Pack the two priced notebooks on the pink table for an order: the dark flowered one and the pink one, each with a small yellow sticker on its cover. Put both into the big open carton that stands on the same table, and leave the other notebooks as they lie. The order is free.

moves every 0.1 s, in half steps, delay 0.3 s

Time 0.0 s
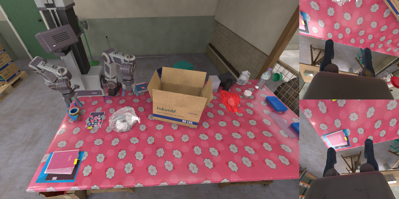C543 R372673418500600500600500505072e322614453 L468652421500600500600500505072e433609473

hold
B495500495
B483500482
B467501465
B454502451
B445503443
B443503440
B447503444
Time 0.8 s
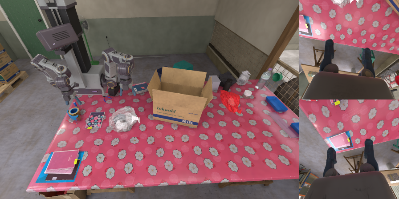C543 R367673426500600500600500499072e320614462 L462652423500600500600500498072e432609476

B458502455
B472502470
B488501487
hold
hold
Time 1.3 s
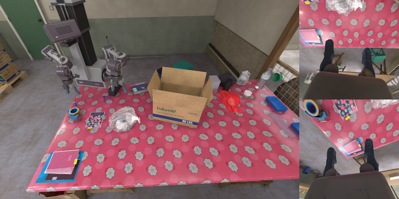C543 R355674454500600500598500479072e315614499 L448652433500600500598500479072e427609490

hold
hold
hold
hold
R500510500e500510500 L500510500e500510500
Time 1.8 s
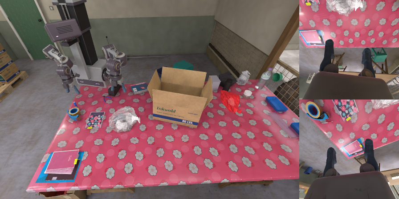C543 R354673455500600500598500478072e315614503 L447652433500600500598500478072e427609491

R500526500e500526500 L500526500e500526500
R500546500e499542498 L500546500e496542499
R500558500e497552495 L500558500e493550496
R500562500e495554495 L500562500e491552496
R500556500e497552497 L500556500e494552499
R500546500e501550502 L500546500e503550503
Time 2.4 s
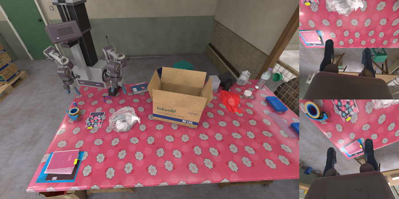C543 R354677455500600500598500478072e315617503 L447656433500600500598500478072e427612491

R500530500e504540507 L500530500e513544505
hold
hold
hold
L500502500
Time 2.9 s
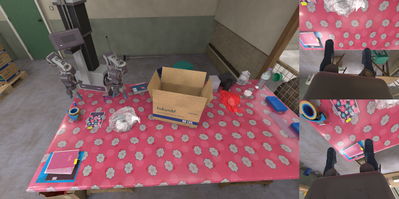C543 R354689455500600500598500478072e315629502 L447667433500600500598500478072e427623491

hold
hold
R501516504499500498460
R503534511500498494460
R507566520499496487460
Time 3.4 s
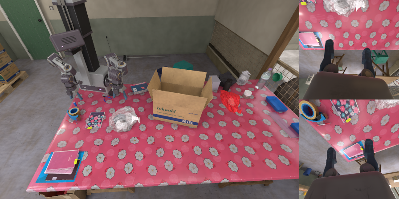C543 R354689455500600500598500478072e316630503 L447668433500600500598500478072e427625491

R509590529498496483500
R512610536497496479460
R513620540496494476460
R514624541496494476460
R514624543496494474460
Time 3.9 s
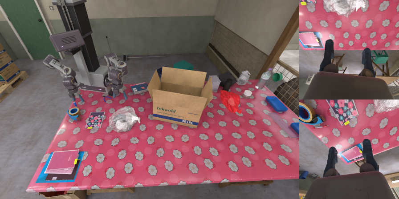C543 R355699458506600499598494480060e307633498 L447668433500600500598500478072e427625491

R514624543496494474466
R514624543496494474500
R514626543496494474500e481584446
R514624543496494476500e485596445
R512620542496494476500
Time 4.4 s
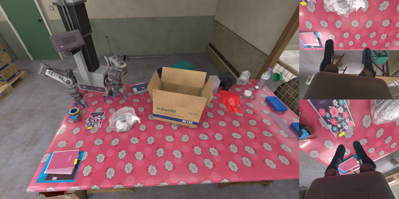C543 R359729468525597497596475485011e295648484 L447668433500600500598500478072e427625491

R511612538497496479500
R507590531498496483500
R505566522497498487500
R501536511
hold
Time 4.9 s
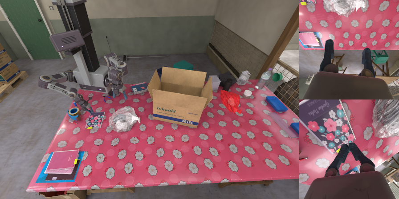C543 R362753476540592496591460490000e293665475 L447668433500600500598500478072e427625491

hold
hold
hold
hold
hold
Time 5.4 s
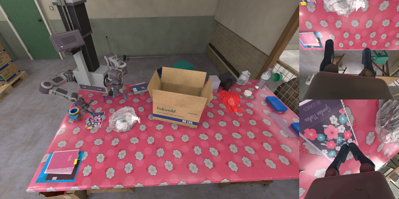C543 R362762478545589495589455491000e292674473 L447668433500600500598500478072e427625491

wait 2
R499514504
R498530508
R494554517
R490572522
R490578524
R491572518
R495556511
R497542503
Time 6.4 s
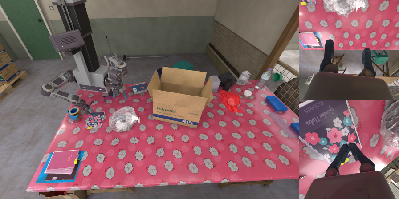C543 R362770481545589495589454491000e293681472 L447668433500600500598500478072e427625491

R497528495
R495520486
R490516467500500500500
R484514442498500500500e482504506
R476516416496500499500
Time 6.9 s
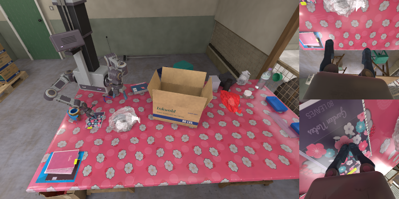C543 R361781483546589495588454491000e293691471 L447668433500600500598500478072e427625491

R472514406499500498500
R470514406499502498500
R471514404499502498500
R471514402
R471514402499502498500
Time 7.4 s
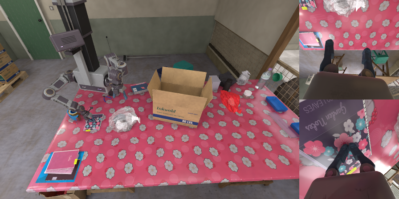C543 R358781472548588496587452492000e289690472 L447668433500600500598500478072e427625491

R471514404
R470514406499502498500
R472514406497500497500
R470514408
R462514420499502498500
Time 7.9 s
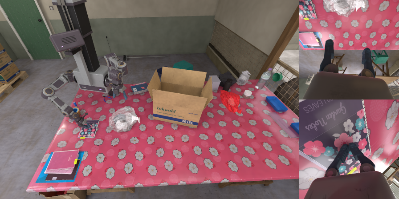C543 R352781450550586496586449491000e288689473 L447668433500600500598500478072e427625491

R455514435499502498500
R439514456
R426514473498502500500
R417514487500502500500
R414514497500502498500
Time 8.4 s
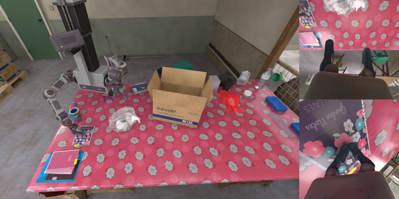C543 R346781434553584495584447492000e290691472 L447668433500600500598500478072e427625491

R413514501
R413514501500502498500
R411514500
R411514500500500498500
R413514501
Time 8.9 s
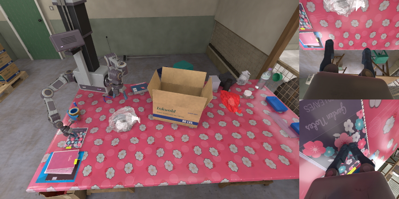C543 R328781430556583494583444492000e281692476 L447668433500600500598500478072e427625491

R413514501502500499500
R415514503
R413514503502502499500
R413514501
R415514501500502498500
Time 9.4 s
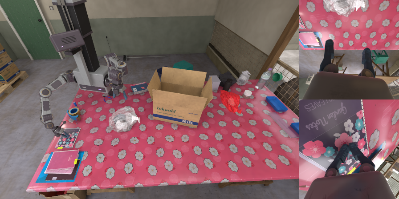C543 R310781429558581494581442493000e275694479 L447668433500600500598500478072e427625491

R419514502
R425514504
R439514503502502500500
R456514503
R476514504
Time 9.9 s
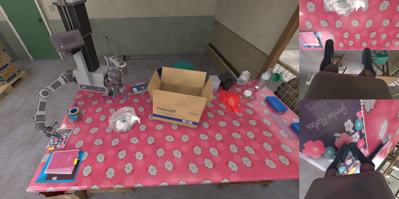C543 R294781428560580494580440493000e273697482 L447668433500600500598500478072e427625491

R488514505
hold
hold
R493508511
R488502515500502500500
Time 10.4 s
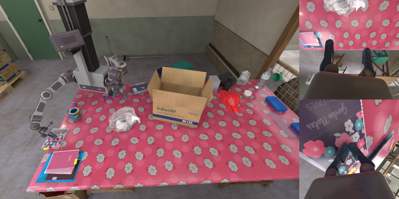C543 R285781427560579494579439493000e273702483 L447668433500600500598500478072e427625491

R480492524499504496500
R474484530498508491500
R471478532495516486500
R467478533493522480500
R468482535490528475500
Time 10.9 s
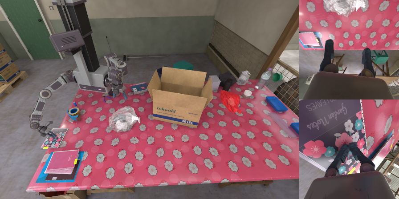C543 R283781430561579492578438492000e270700484 L447668433500600500598500478072e427625491

R468486537488530472540
R468488535486530472540
R466486535486530472540
R465488534486530472540
R464488536486532472537
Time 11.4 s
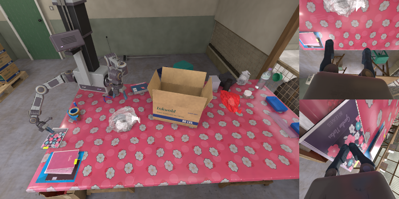C543 R276777438570567475565426483000e259697496 L447668433500600500598500478072e427625491

R464488536487532470500
R464488536487530470500
R465490534486530472500
R467496533486530472500
R470510530486530474500
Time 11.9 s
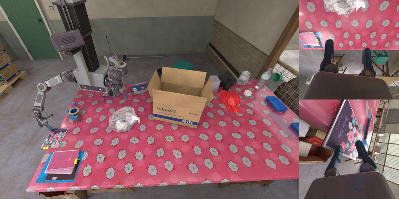C543 R268774445574548452543412478035e251702512 L447668433500600500598500478072e427625491

R473528526484530475500
R478546521483528479500
R483556516482526481500
R490552514487522486500
R495542511490516489500
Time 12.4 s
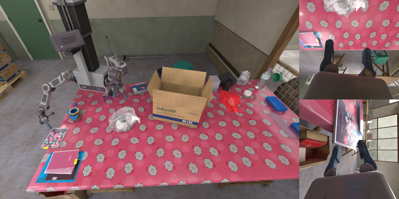C543 R261775451568528433521404481042e251713523 L447668433500600500598500478072e427625491

R496526507495510495500
hold
hold
hold
hold
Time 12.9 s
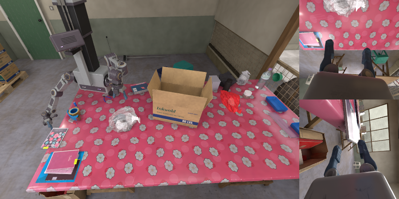C543 R259783454561517423510401487042e262730525 L447668433500600500598500478072e427625491

R506502493
R512502486
R521502472
R528502464500502500500
R534500455
R537500452
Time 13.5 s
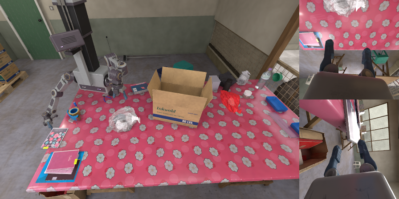C543 R260784453561516422510401487042e263731524 L447668433500600500598500478072e427625491

R535500453500502500500
R529502460500502500460
R519500472500502500460
R512498485500502500460
R506494493500500500464
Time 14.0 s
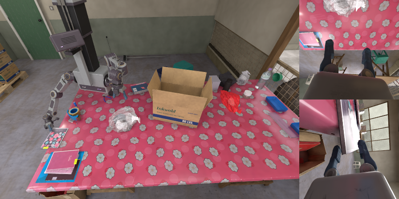C543 R267784443560516422510401487042e264730520 L447668433500600500598500478072e427625491

R502490499
R500482498
R500474498
R500464498
R500458498
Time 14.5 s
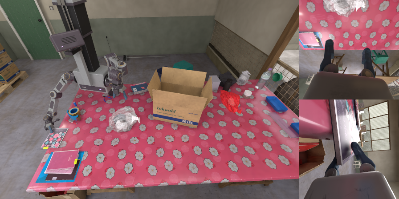C543 R270783440559516421510401487008e263730518 L447668433500600500598500478072e427625491

R501452496
R503444495
R512434495
R520426495e464440530
R536424497e468442529
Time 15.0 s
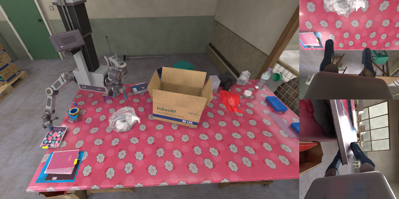C543 R270775439559517421510401487007e257722520 L447668433500600500598500478072e427625491

R546428497
R546442499
R535460499
R521478499
hold
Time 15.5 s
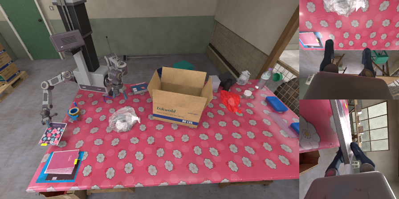C543 R277759438559517421510401487007e248707526 L447668433500600500598500478072e428625491

R502496500
hold
hold
R501488504
R502472509
R503446521500494500500
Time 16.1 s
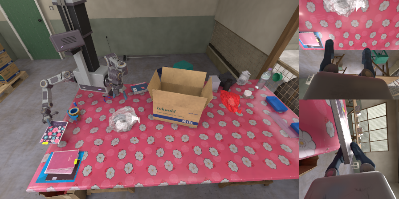C543 R280756438559516421510401487007e248705527 L447668433500600500598500478072e428625491

R504424532500488500500
R508408543500478502500
R510398552500470502500
R511394556501462502500
R512394559501458502500
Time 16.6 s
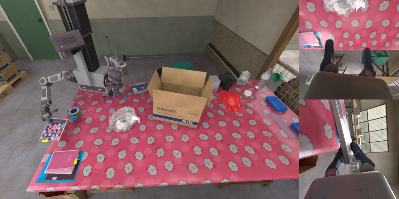C543 R281746442562517424511402487007e246697535 L447668433500600500598500478072e428625491

R511394561501458502500
R511394561501458502500
R509394562503458503500
R510394560503458503500
R508400558501460502500
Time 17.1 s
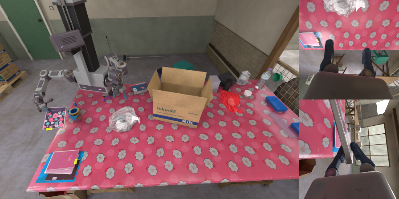C543 R283723455580520444517402489007e246688546 L447668433500600500598500478072e428625491

R509408554501462502500
R506428541501470502500
R505448528502478500500
R502470515
hold
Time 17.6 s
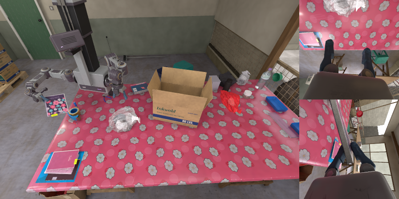C543 R285704467592524468523403493007e246686548 L447668433500600500598500478072e428625491

hold
hold
hold
R500492500e500490500 L500494500e498492500
R500482500e500478500 L500482500e498482500
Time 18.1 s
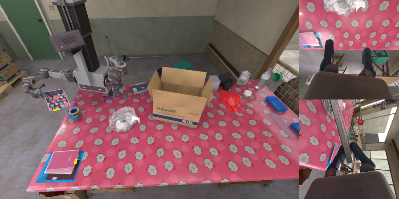C543 R286697471594525477524403494007e246685546 L447668433500600500598500478072e428625491

R500468500e500464500 L500468500e498468500
R500456500e500454500 L500456500e500456500
R500444500e500448500 L500444500e505450503
R500436500e500446498 L500436500e511448505
R500438500e500448498 L500438500e507448504
R500440500e500448498 L500442500e506448501
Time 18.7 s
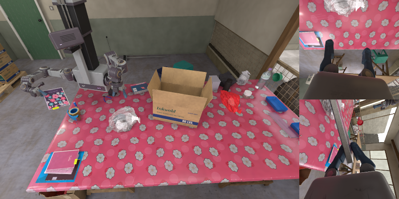C543 R286692471594525477524403494007e246680546 L447663433500600500598500478072e428620491

R498448500e500448498 L500448500e498448500
R498448500e500446498 L500446500e500448500
R500448500e500446500 L500446500e500448500
R500446500e500446500 L500446500e500448500
R500448500e500446500 L500450500e498448500
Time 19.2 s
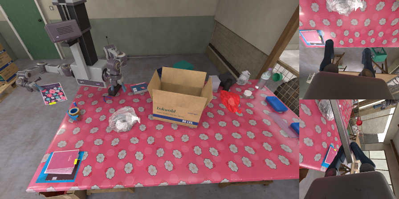C543 R286679471594525477524403494007e246669546 L447650433500600500598500478072e429609492

R500448500e500448500 L500452500e498448500
R500448500e500448498 L500450500e498448500
R500446500e500448498 L500446500e500448500
R500448500e500446498 L500446500e500448500
R498448500e500446500 L500448500e498448500
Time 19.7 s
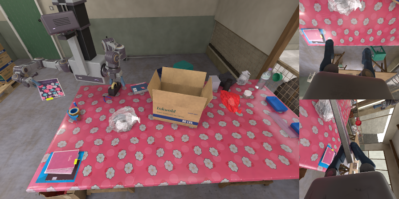C543 R286668471594525477524403494007e246657546 L447638433500600500598500478072e429597492

R500454500e500446500 L500456500e492448498
R498464500e500452500 L500466500e489452495
R500478500e500468500 L500480500e491468496
hold
R500498500 L500498500
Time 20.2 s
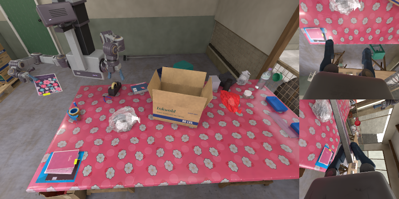C543 R286656471594525477524403494007e246645546 L447627433500600500598500478072e429585492

hold
hold
hold
B500501500
B499504501
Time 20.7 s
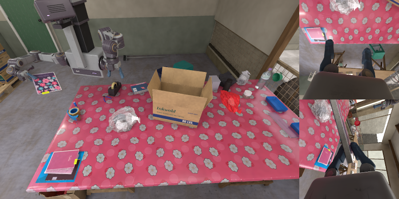C543 R286654470594525477524403494007e246641546 L447624433500600500598500478072e427581491

B498509502
B497514503
B496519504
B494523505
B493527505
B492531506
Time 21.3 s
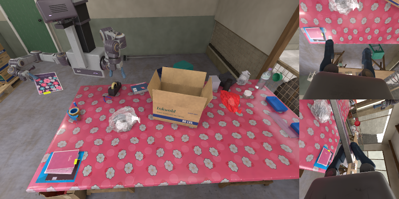C543 R289654470594525477524403494007e249641546 L451624433500600500598500479072e431581492

B491536507
B489540508
B488544509
B488547509
B487550510
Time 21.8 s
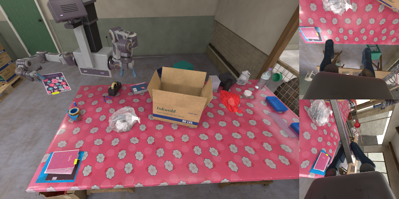C543 R306654469595525479524403495007e265641544 L468624436500600500598500481072e447581494

B486554511
B485557511
B484560512
B483562512
B483565513
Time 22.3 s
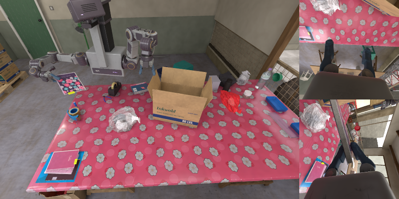C543 R335654468595525483525403496007e291641541 L498624441500600500599500484072e475581498

B482567513
B482569514
B481571514
B481572515
B480573515
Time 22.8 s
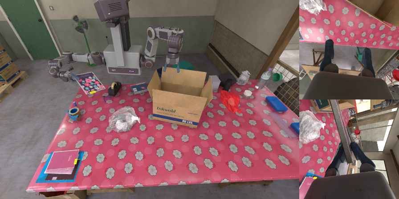C543 R372654468596525487525403497007e325641540 L537624449500600500599500489072e511581505

B480574515
B480575514
B480575514
B480574515
B480574515
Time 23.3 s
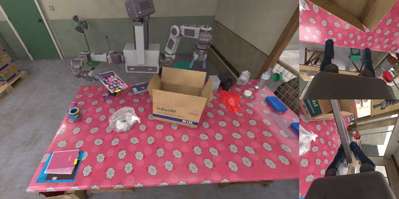C543 R416654471597525492525403498007e364641539 L581624460500600500600500494072e552581515

B481574515
B481573514
B481571514
L498500500 B481570514
B482568514
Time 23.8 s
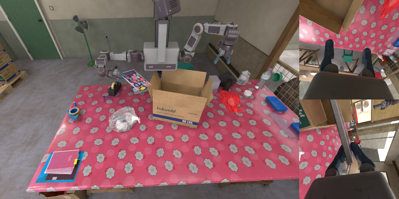C543 R464654477597525498525403499007e413641542 L630624476500600500600500500072e602581530

B482567513
B483564513
B484562512
B485559512
B485556511
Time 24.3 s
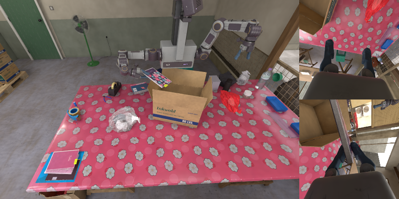C543 R501654483597525502525403501007e442641546 L666624489500600500600500505072e632581541

B486553511
B487549510
B488546509
B489542508
B490538508
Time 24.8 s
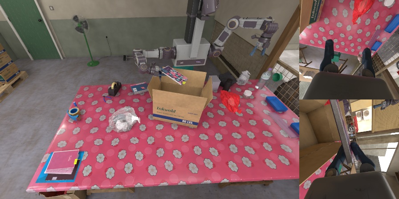C543 R534654491597525507525403502007e474641551 L699624504500600500600500509072e663581554

B491534507
B492530506
B493526505
B495521504
B496517503
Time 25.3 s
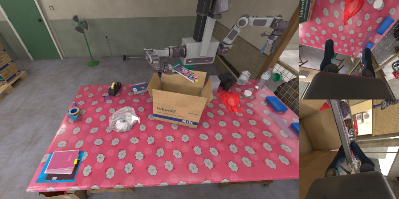C543 R558654497596525510525403502007e495641555 L723624515500600500599500512072e685581564

B497512502
B498508502
hold
hold
hold
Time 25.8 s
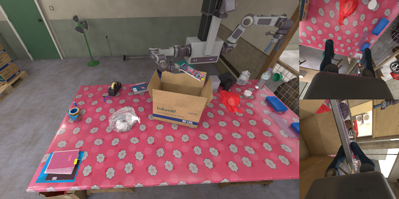C543 R570654500596525511525403503007e506641557 L734624521500600500599500513072e695581569

hold
hold
R502516500499500504500
R504534501499500510500
R506566500499502520500
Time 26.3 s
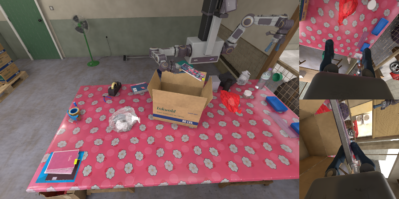C543 R570654500596525511525403503007e507641557 L735624521500600500599500514072e696581569

R509594498498502531500
R511616499497504536500
R512626501496502540500
R512630501496504542500
R510632501497504545500
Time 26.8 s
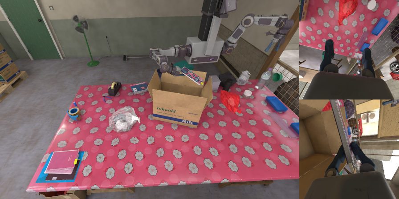C543 R571664500593535510535406503007e507642555 L735624521500600500599500514072e696581569

R510632501497504545500
R510630501497504543500
R510628501496504540500
R513626499497504538500
R515620500496502532500e521538456
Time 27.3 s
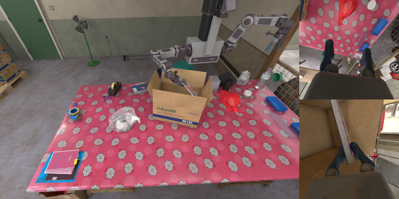C543 R574693500578563507563422504007e509645549 L735624521500600500599500514072e696581569

R521610499498502524500e524544461
R526600502499502514500
R529594501
R520586501
R506580500
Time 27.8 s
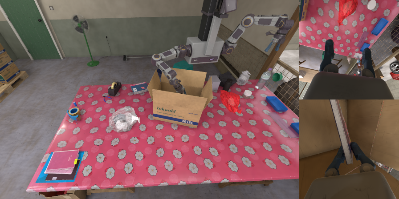C543 R577720500558581504581442505007e513652540 L735624521500600500599500514072e696582569

R482570498
R462562497
R445554496
R439554497
R439556497
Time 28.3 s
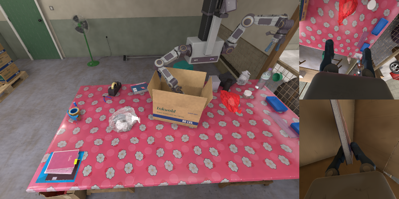C543 R580741500556583504583444505007e518661535 L735624521500600500599500514072e696581569

R445558496
R451560498
R455562497
R455568499
R457572499
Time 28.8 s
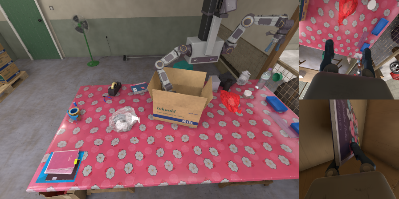C543 R568752499557582504582443504007e518664535 L735624521500600500599500514072e696581569

R463574501
R468574502
R475574502
R479572503
R484570504
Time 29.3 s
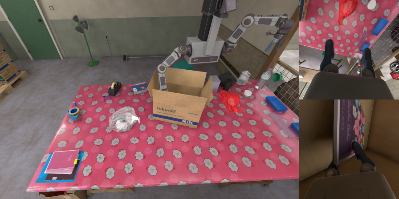C543 R560763498565576504576435504016e523671533 L735624521500600500599500514072e696581569

R491564504
R497556505
R503544503
R511528499
hold
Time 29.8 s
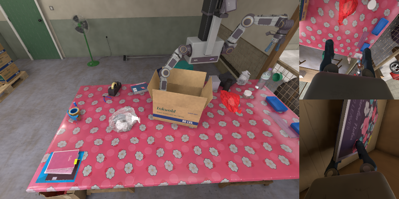C543 R555774498564577502577436504033e532680531 L734624521500600500599500514072e696581569

hold
hold
hold
R495506497500502508514
hold
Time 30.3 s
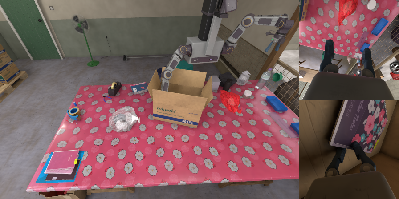C543 R556779499560580504580440505016e535683530 L735624521500600500599500514072e696581569

hold
hold
R499500498501502504500
hold
hold
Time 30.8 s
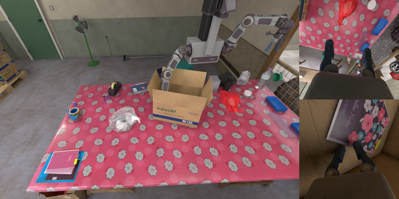C543 R555780499557582503582443505025e535682530 L735624521500600500599500514072e696581569

R496502501500500502500
R492498500499500504500
R482496499499500510500
R473490499498500516500
R474476498499500520500e465470510
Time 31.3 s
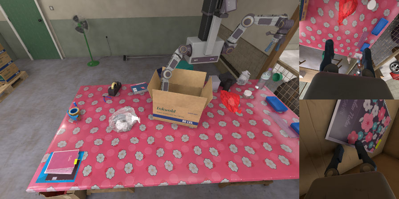C543 R555779499556583503583444505029e535682530 L735624521500600500599500514072e696581569

R478458498499500520500e453456513
R488432499500500516500e444442519
R502408499
R514392501
R520384501500500500500
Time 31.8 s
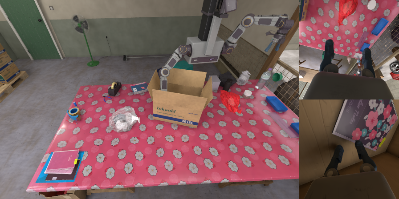C543 R551776498546589502589454505030e529676531 L735624521500600500599500514072e696581569

R517380504500504498500
R513378505501510496500
R502376509500518494500
R491374512500526492470
R482372516498534491500
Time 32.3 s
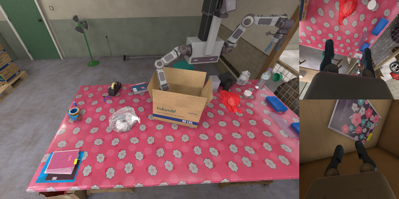C543 R553750499542591501591458504030e514658539 L735624521500600500599500514072e696581569

R477372517499538489500
R475372516499540489500
R475372516499540487500e489452594
R475372516499540489500e496456590
R475372518499540489500e500460591
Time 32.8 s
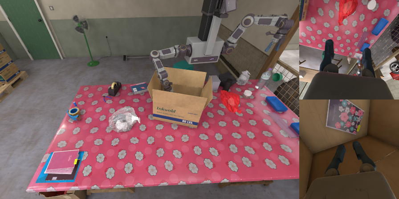C543 R550725501544589490588455487015e508646553 L735624521500600500599500514072e696581569

R475370516499540489500
R475372516499538487500
R475376516499538489500
R476384514499534489500
R481408512498528491500
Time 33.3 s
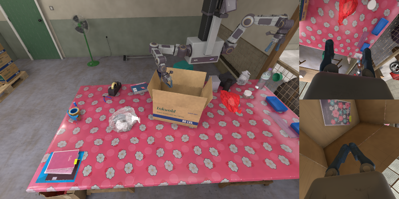C543 R544694505545585473575448460000e507636577 L735624521500600500599500514072e696581569

R488434507500520492500
R495464505
hold
hold
hold
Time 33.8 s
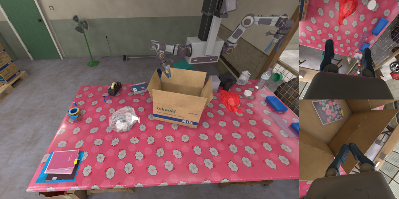C543 R539674508542582462563443446000e508636584 L735624521500600500599500514072e696581569

hold
B500499500
B500496501
B499491502
B499486503
B499481504
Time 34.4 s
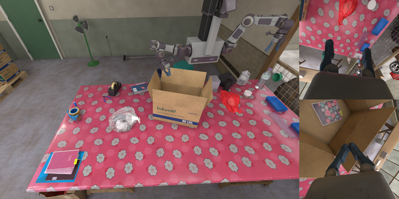C543 R539672508543582462561443445000e508636585 L734624521500600500599500514072e696581569

B499476506
B498472507
B498467508
B498463509
B498459510
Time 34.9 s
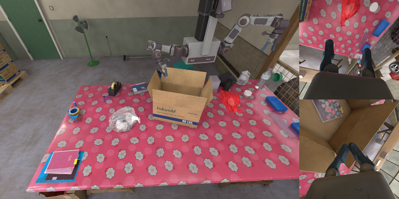C543 R529672506543582463562443446000e497636581 L725624522500600500599500515072e685581570

B498455510
B497451511
B497447512
B497444514
B497441514
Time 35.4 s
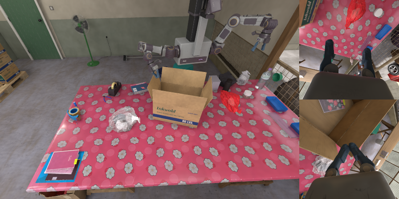C543 R513672501545582464564443448000e480636576 L707624524500600500598500519072e668581570

B497438515
B497434515
B497432516
B496430516
B496428517
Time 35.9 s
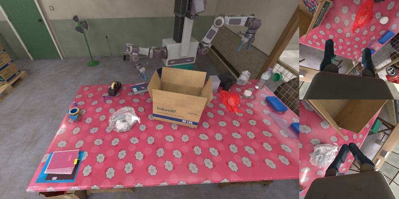C543 R486672492546582467566443451000e451636566 L679624525500600500597500524072e639581569

B496427518
B497425518
B497424518
B496423518
B496423518
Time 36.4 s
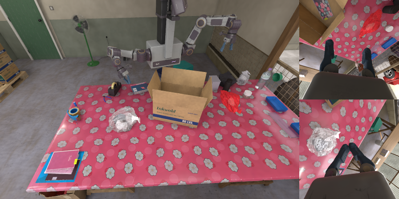C543 R454672480548582470569443456000e415636552 L645624525500600499595500530072e603581566

B496423518
B496423518
B496424518
B497425518
B497425518
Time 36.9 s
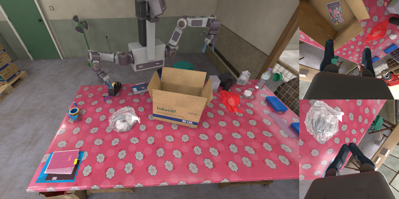C543 R418672462551582473572443461000e370636529 L605624521500600499593500537072e556581559

B497426517
B496428517
B496431516
B496433516
B497435515
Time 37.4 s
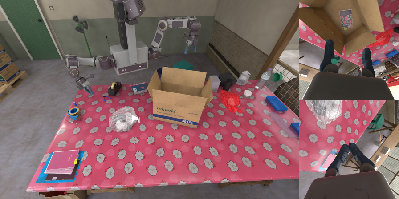C543 R390672447552582476574443465000e341636513 L573624516500600500591500542072e526581552

B497438515
B497441514
B497445513
B497448512
B497451511
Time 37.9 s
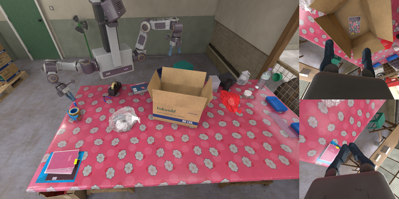C543 R364672430553582479576443470000e311636493 L543624510500600499588500547072e493581543

B498455511
B498460510
B498464509
B498468507
B498472506
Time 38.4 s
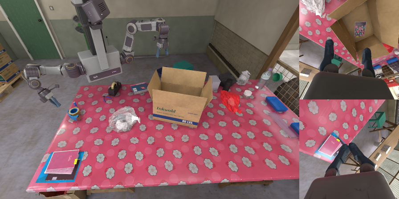C543 R345672416554582482577443473000e288636476 L520624504500600500586500551072e468581534

B499477505
B499482505
B499487503
B499492502
hold
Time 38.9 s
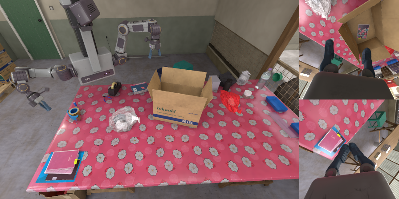C543 R334672408555582483578443475000e275636466 L507624500500600500585500553072e453581528

hold
hold
hold
hold
R500502500 L500502500
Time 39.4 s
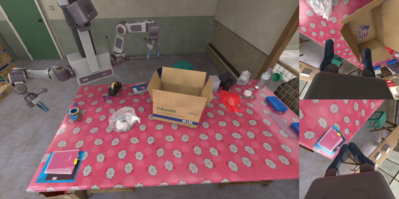C543 R332672407555582483578443475000e272636463 L504624500500600500585500553072e449581527

R500510500e500510500 L500510500e500510500
R500520500e500522500 L500520500e500522500
R500534500e500536500 L500534500e500536502
R500546500e500546500 L500546500e500546500
R500558500e500552502 L500558500e498552493
R500564500e500554502 L500564500e497552489
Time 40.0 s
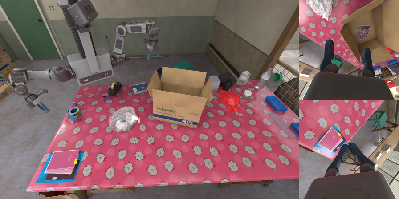C543 R332675407555582483578443475000e272639463 L504627499500600500585500553072e449584527

R500560500e500552502 L500560500e496552491
R500554500e500552502 L500554500e497550495
R500548500e500550500 L500548500e500550502
R500548500e500550500 L500548500e500550502
R500550500e500550500 L500550500e500550500
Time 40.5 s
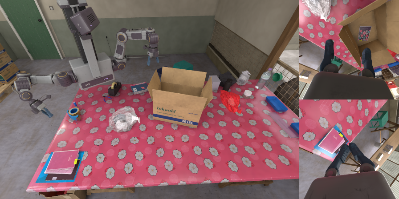C543 R332687407555582483578443475000e272648464 L505639499500600500585500553072e449593526

R500550500e500550500 L500550500e500550500
R500550500e500550500 L500550500e500550500
R500550500e500550500 L500550500e500550500
R500548500e500550500 L500548500e501550502
R500552500e500550500 L500550500e500550500
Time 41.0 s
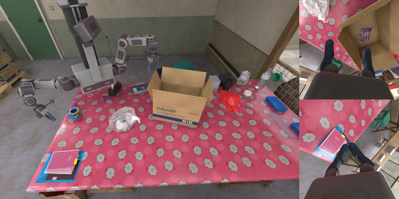C543 R332698407555582483578443475000e272659464 L505650499500600500585500553072e449604525

R500550500e500550500 L500550500e500550500
R500550500e500550500 L500550500e500550498
R500548500e500550500 L500550500e500550500
R500550500e500550500 L500550500e500550500
R500550500e500550500 L500550500e500550502
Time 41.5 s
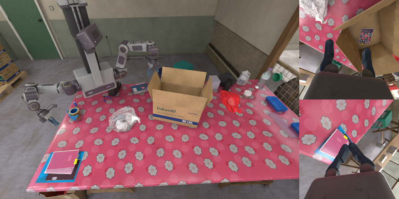C543 R332710407555582483578443475000e272672464 L505662499500600500585500553072e449618525

R500544500e500550500 L500542500e502550507
R500532500e500546498 L500532500e505546514
R500518500e500530498 L500518500e505532512
R500508500
hold
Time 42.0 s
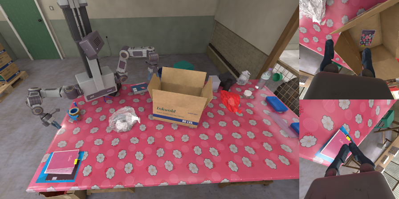C543 R332719407555582483578443475000e272681464 L504672499500600500585500553072e449627526

L500502500
hold
hold
R500502498
R508512494
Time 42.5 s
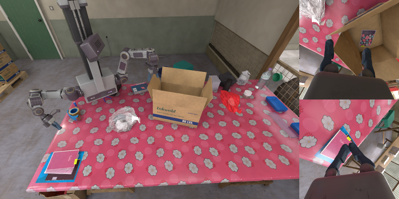C543 R332721407555582483578443475000e272685463 L504673499500600500585500553072e449631527

R516526485
R530548470
R541566459500498500500
R550582449
R553588445
R555592444
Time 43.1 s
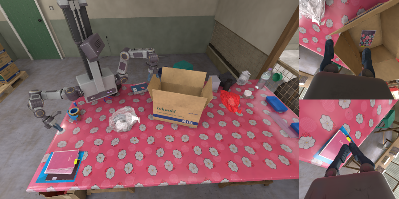C543 R334725404555582483578443475000e273685460 L504673499500600500585500553072e449630527

R556594442498500500500
R556594442
R556594442498498500500
R555594444
R556592442
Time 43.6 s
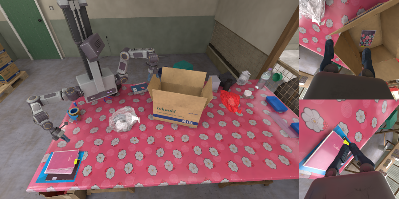C543 R346744392555582485578443476000e278690444 L504673499500600500585500553072e449630527

R553590445
R550586451498500501500
R538578462
R525566475
R507548487e521528489
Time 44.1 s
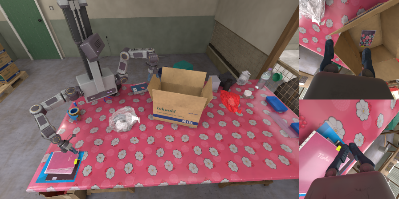C543 R360766379556582485579442477000e293699426 L504673499500600500585500553072e449630527

R493532496
R473518501
R454508501
R437504503500500500500
R427502504
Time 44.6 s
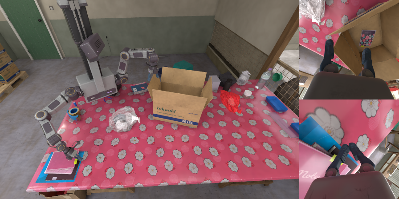C543 R363778374555582485579443478000e298704423 L505673499500600500585500553072e449630527

R422502505
R420502507
R420502505
R422502505
R446502503
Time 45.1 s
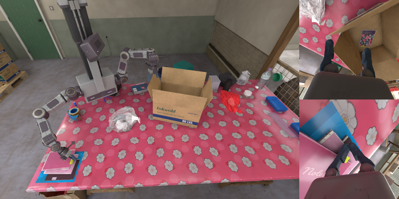C543 R351778375555582485579443478000e293702427 L504673499500600500585500553072e449630527

hold
hold
hold
hold
R496502501
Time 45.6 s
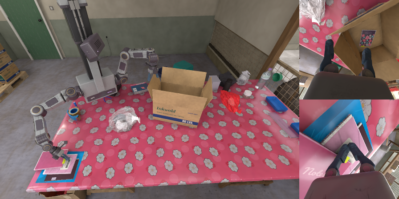C543 R337778376555582485579443478000e288699431 L504673499500600500585500553072e449630527

R475500502
R450500504
R439500505
R446498503
R467488502
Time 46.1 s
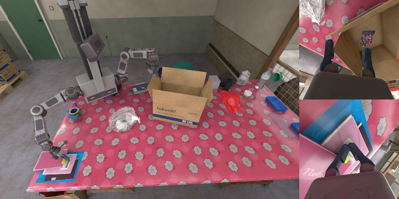C543 R336779376555582485579443478000e288699431 L505673499500600500585500553072e449630527

R481474501
R485458502499502498500
R478450507497506495500
R450460516494514490500
R423476526492522483540
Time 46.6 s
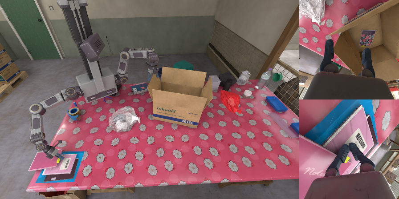C543 R326777377555582485579443478000e285697434 L504673499500600500585500553072e449630527

R397494534487528478540
R383502539484532475540
R376506541484534473540
R374508542484534473536
R372508542482534473500
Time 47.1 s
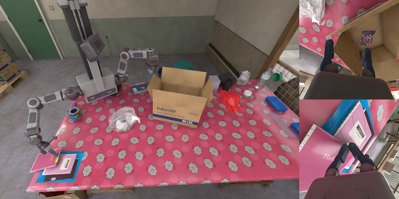C543 R311769381560575472569433471003e277690448 L504673499500600500585500553072e449630527

R372508542482534475500
R376512543482534475500
R384518541484534475500
R406532536483532477500
R429546529485530480500
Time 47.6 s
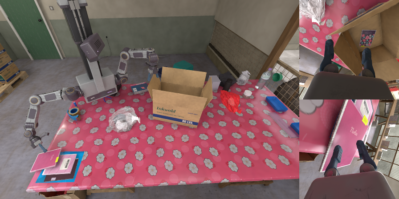C543 R283771390563557447546418466042e272697461 L504673499500600499585500553072e449630527

R455562524484526483500
R473568516485524486500
R487560511488518491500
R493544504493514494500
R494524500
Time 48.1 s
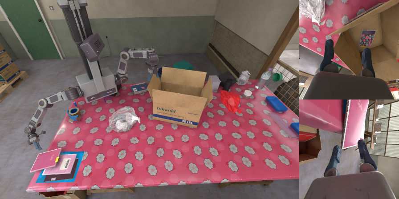C543 R265779398557539428524408469042e277720469 L504673499500600500585500553072e449630527

R496510499
R498504500500502500500
hold
hold
R504500493
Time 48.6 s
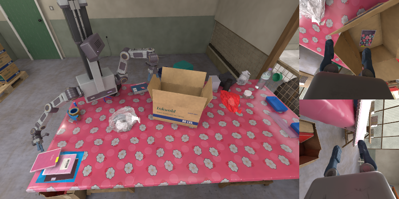C543 R264787399553534422518406472042e281727467 L504673499500600500585500553072e449630527

R510498486
R519498472498502500500
R528498464496502499500
R534498455495502497500
R536498454
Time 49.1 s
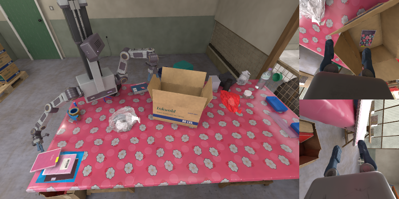C543 R265787397552534422518406472042e281727467 L504673499500600500585500553072e449630527

R531496458
R524496469498500500460
R515496483498502500460
R506496493498502500460
R502490499
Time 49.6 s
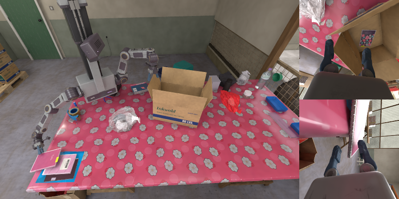C543 R272786389552531420516405474042e281727465 L505673499500600500585500553072e449630527

R500484498500500500463
R500474498
R501466496
R503460497
R503456497
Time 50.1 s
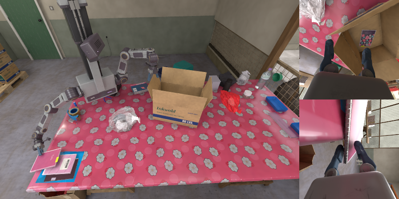C543 R274784386551530420516405475016e280725466 L504673499500600500585500553072e449630527

R503446497
R503436495
R510424494
R520418493
R536416495
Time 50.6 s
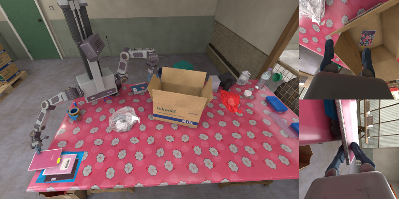C543 R274776386551530419516405475008e276718469 L505673499500600500585500553072e449630527

R547422495
R546438497
R535456499
R521476499
hold
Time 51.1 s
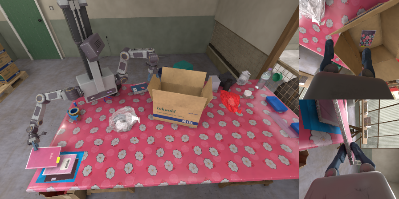C543 R279759384551531420517405474007e271702473 L504673499500600500585500553072e449630527

hold
hold
hold
hold
hold
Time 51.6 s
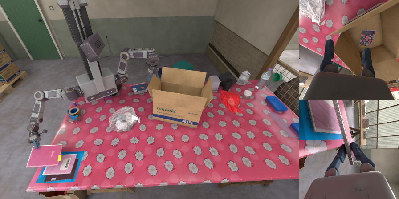C543 R284753384551530420516405475007e271697474 L504673499500600500585500553072e449630527

R498500501
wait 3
R508486502
R518470502499498498500
R537448507499492498500
R553430511497482497500
R570420516497472495500
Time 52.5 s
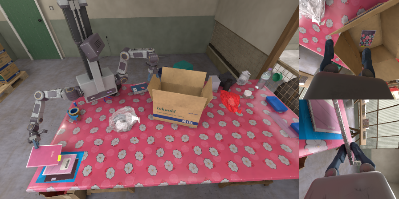C543 R284753384551530420516405475007e271697475 L504673499500600500585500553072e449630527

R578418518497464495500
R584418517496458493500
R584418519496454493500
R584418519496454493500
R583420521495454495500
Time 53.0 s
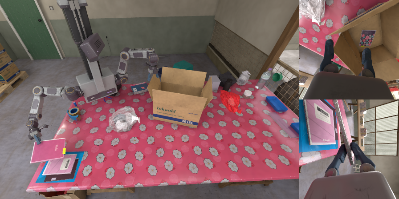C543 R296739387562529427518404478007e271687477 L504673499500600500585500553072e449630527

R585420522496454493500
R585420522496454493500
R581422521496456493500
R574428519497460495500
R558442515497468495500
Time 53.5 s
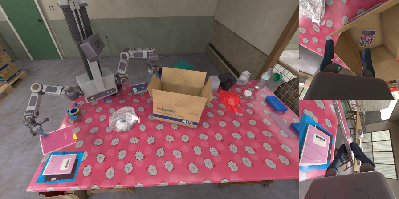C543 R316719392586524455520403488007e272679474 L504673499500600500585500553072e449630527

R541458510499476496500
R523476506
hold
hold
hold
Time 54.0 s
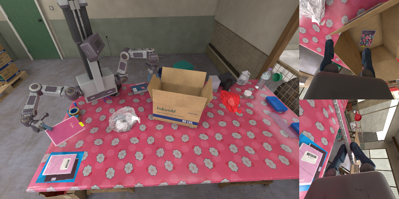C543 R330706395595521478520402495007e272678470 L504673499500600500585500553072e449630527

hold
R500494500 L500494500
R500484500e500488502 L500484500e500484500
R500470500e500472500 L500470500e500470500
R500456500e500458500 L500458500e499456498
R500446500e500452502 L500446500e501452504
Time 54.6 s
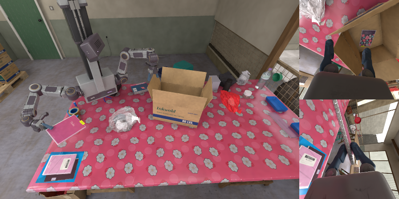C543 R330705395596520479520402495007e272678470 L504673499500600500585500553072e449630527

R500438500e499450504 L500438500e504450509
R500442500e500450502 L500442500e502450507
R500446500e500450500 L500446500e501450502
R498450500e500450500 L500450500e500450500
R498448500e500450500 L500448500e502450500
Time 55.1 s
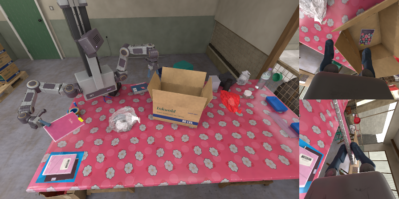C543 R330694395596520479520402495007e272667471 L504662500500600500585500553072e450620529

R500448500e500452500 L500448500e502450500
R500450500e500452500 L500450500e500450498
R500450500e500450500 L500450500e499448498
R500448500e500450500 L500450500e499448498
R500448500e500450500 L500450500e500448500
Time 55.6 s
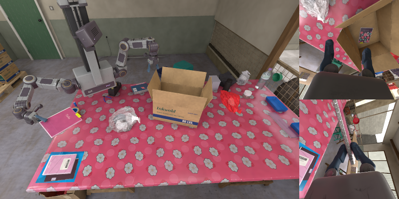C543 R330684395596520479520402495007e272658471 L504652500500600500584500554072e450611529

R500448500e500450500 L500450500e500450500
R500452500e500452500 L500452500e500450498
R500450500e500450500 L500450500e499450498
R500450500e500450500 L500450500e498448500
R500448500e500450500 L500448500e500448500
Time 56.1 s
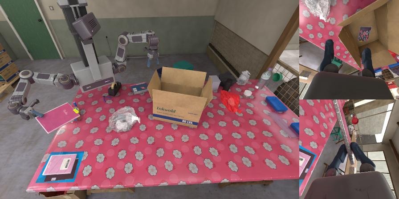C543 R330673395596520479520402495007e272647471 L504641500500600500585500553072e450599529

R500450500e500450500 L500450500e499448498
R500458500e499452498 L500458500e496448491
R500470500e499460496 L500470500e495458488
R500482500 Le498474491
L500494500
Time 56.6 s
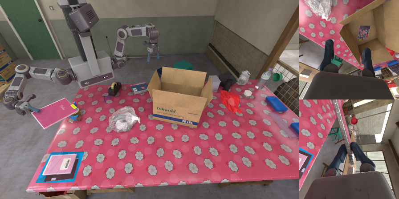C543 R330662395596520479520402495007e272635471 L504629500500600500585500553072e450588529

hold
hold
B500501500
B501504500
B502508500
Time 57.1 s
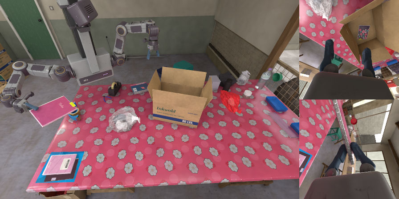C543 R330658395596520479520402495007e272630470 L504626500500600500585500553072e449582527

B502513501
B503518501
L500498500 B504523501
B505527501
B506532501
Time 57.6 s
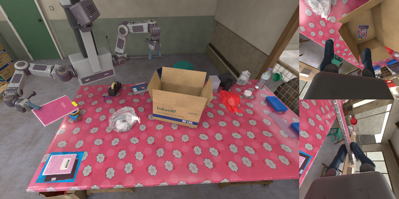C543 R334658397596520479520402495007e275630471 L508626501500600500584500554072e452582528

B507536501
B508540502
B509544502
B509548502
B510552502
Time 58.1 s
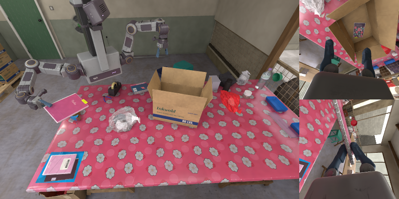C543 R350658403596520479520402495007e290630477 L524625508500600500584500554072e467582534

B510556502
B511559502
B512562502
B512564503
B512566503
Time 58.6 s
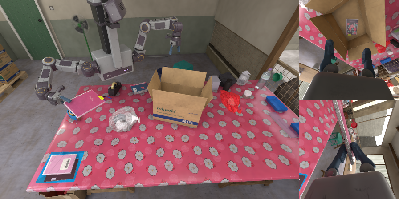C543 R377658413596520480520402495007e315630486 L549625519500600500584500555072e491582545

B513569503
B514571502
B514573503
B514574503
B514575503
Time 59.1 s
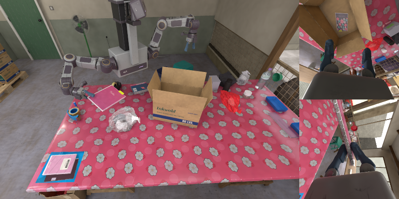C543 R411658426596520481520402495007e348630498 L582626534500600500583500555072e523582559

B514575503
B514575503
B514576503
B514576503
B514575503
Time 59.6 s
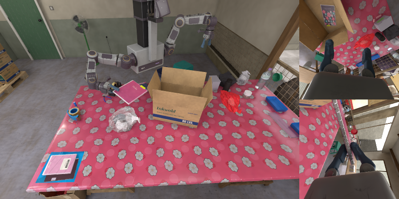C543 R449658441596520482520402496007e385630513 L620625551500600500583500556072e560582575

B514574503
B514573503
B514571502
B513569502
B512567503
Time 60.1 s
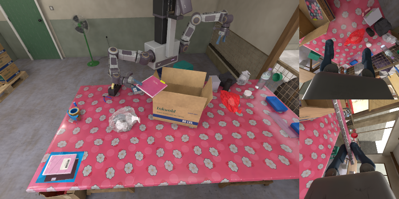C543 R488658457596520483520402496007e423630528 L657625569500600500582500557072e597582593

B512565503
B512563502
B512560502
B511556502
B510552502
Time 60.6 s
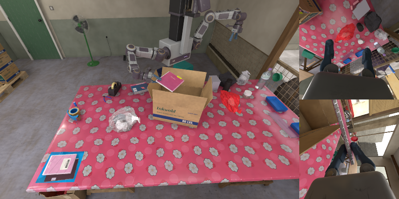C543 R525658473597520484520402496007e463630545 L693625587500600500581500558072e637582612

B509549502
B508546502
B508542502
B507537502
B506533501
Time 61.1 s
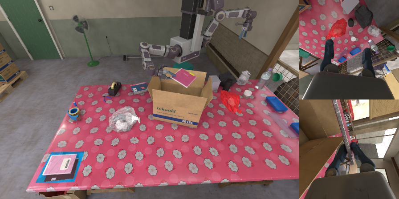C543 R549658484597520485520402496007e484630554 L717625599500600500581500559072e658582622

B505528501
B505524501
B504519501
B503514500
B501509500
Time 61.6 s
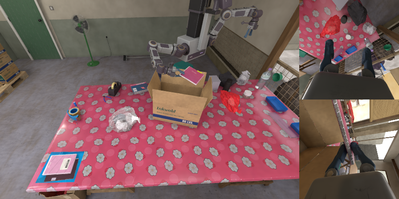C543 R566658492597520485520402496007e502630562 L733625607500600500581500559072e675582630

B501505500
hold
hold
hold
hold
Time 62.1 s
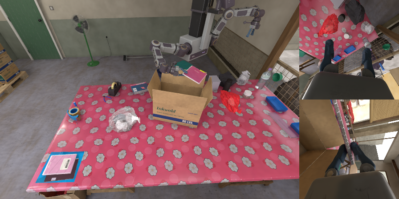C543 R572658494597520485520402496007e509630565 L738625610500600500581500559072e682582634

hold
R502514500501500504500
R504534501501498511500
R510566502503498521500
R514592503505496530500
R517614504505496538500
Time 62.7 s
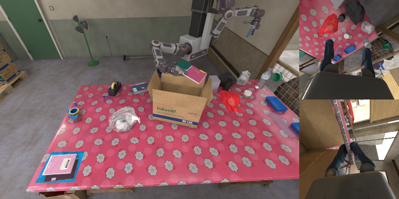C543 R572658494597521485521402496007e509630565 L738625610500600500581500559072e682582633

R517624506506496543500
R515628506505496545500
R515628506505496545500
R515628506505496545500
R515626506505496545500e522522436
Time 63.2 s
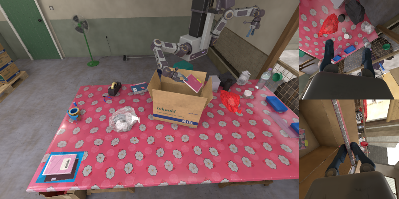C543 R575678494590543489542410495007e512625556 L738625610500600500581500559072e682582633

R515624506505496545500
R517622506504496540500
R522614503505498530500
R524606502503498521500
R529598499
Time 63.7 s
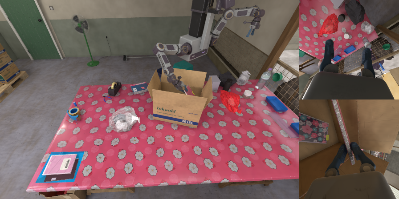C543 R578707496570571494570429494007e517629542 L738625610500600500581500559072e682582633

R527592499
R516584500
R500576500
R475568502
R454562503
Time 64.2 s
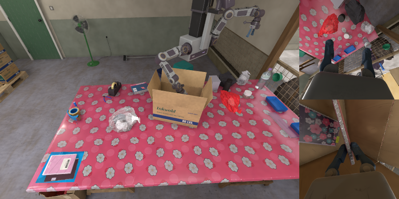C543 R584733496559581497581441494007e522649531 L738625610500600500581500559072e682582633

R441556504
R439556503
R445560505
R450564504
R455564505
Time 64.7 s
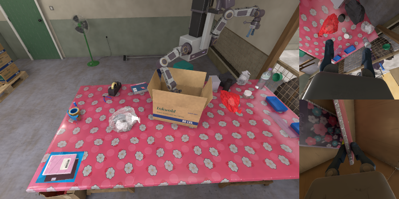C543 R578746497559581497580441494007e524654530 L738625609500600500581500559072e682582633

R460564504
R464566505498500508500e512548509
R467568506e517548506
R473568508e519546507
R482566506
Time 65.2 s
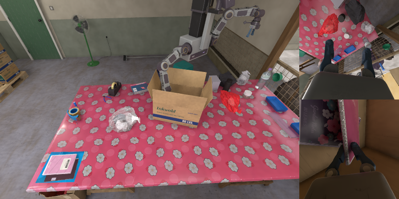C543 R567760497563577497577437492009e527665531 L738625609500600499581500559072e682582633

R486564505
R487560503
R489548503
R493538502
hold
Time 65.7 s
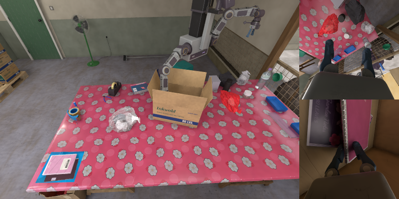C543 R562771498563577497577437493018e531674532 L738625609500600500581500559072e682582633

hold
hold
hold
R500510502499500510510
R500508502499500510509
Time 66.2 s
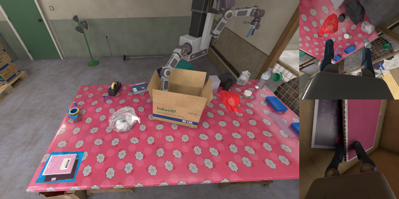C543 R561777498562578496578437493022e534680533 L738625609500600500581500559072e682583633

hold
hold
hold
R497502497499500504500
R494500499499500506500
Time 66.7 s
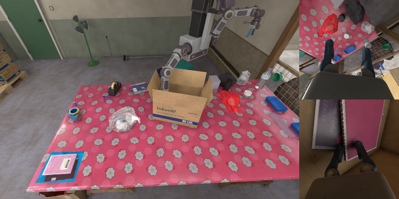C543 R561777498560580496580440493030e534679533 L738625610500600500581500559072e682582633

R486498499499500510500
R477492500500500516500
R473480501501500521500
R475462500503500521500
R487438501502500517500
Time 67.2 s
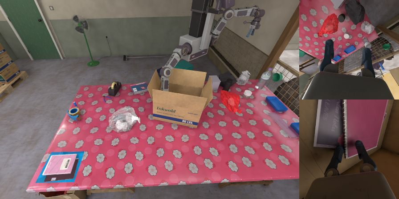C543 R560777498556583496583444493031e533678533 L738625610500600500581500559072e682583633

R500414498
R513396499
R519388497502500500540
R524384496502498499540
R524380494501498496540
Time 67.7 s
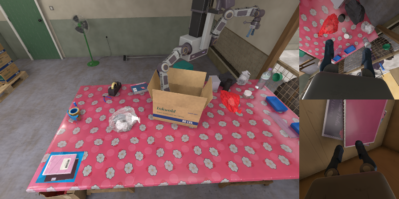C543 R556765498545589496589455493031e527664531 L738625610500600500581500559072e682583633

R521376491501498490535
R517374488501500486500e481418528
R516372485501498482500e486422530
R515372483501498482500e490426531
R515370481499498479500e491434535
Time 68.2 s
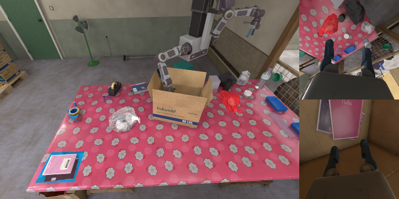C543 R561736497548588496587452493063e519641535 L738625610500600500581500559072e682582633

R515368481499498479500e493442537
R515368481500498477500e492450539
R513368481500498477500e495456538
R513368481500498477500
R513370481499498479500
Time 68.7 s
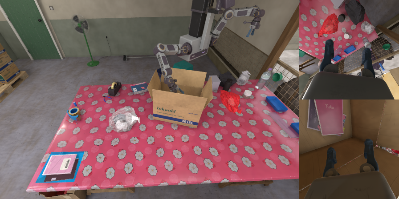C543 R564711493558581496581442494072e517628541 L738625610500600500581500559072e682582633

R513374483501498480500
R512384485501498482500
R510406486500498485500
R509432490499500487500
R505462495
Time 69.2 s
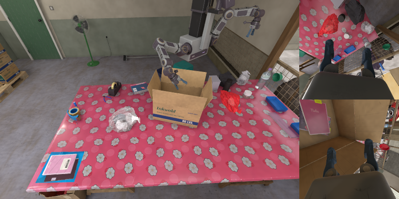C543 R566680489570571496571430495072e516619550 L738625610500600500581500559072e682582633

R503482497
hold
hold
hold
hold
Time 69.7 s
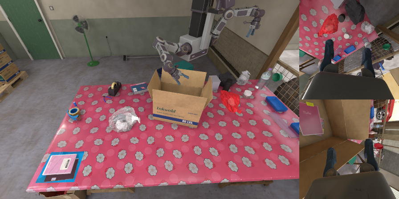C543 R567672488574567496567426495072e516618552 L738625610500600500581500559072e682582633

hold
hold
hold
hold
hold
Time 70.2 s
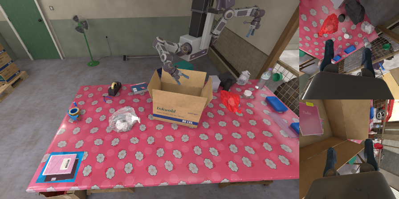C543 R567672488574567496567426495072e516619551 L738625610500600500581500559072e682582633

hold
hold
hold
hold
hold
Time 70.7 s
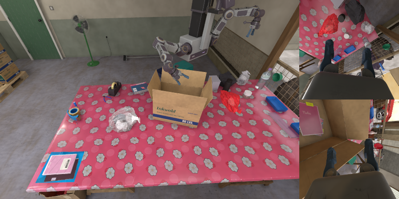C543 R567672488574567496567426495072e516619551 L738625610500600500581500559072e682582633

done
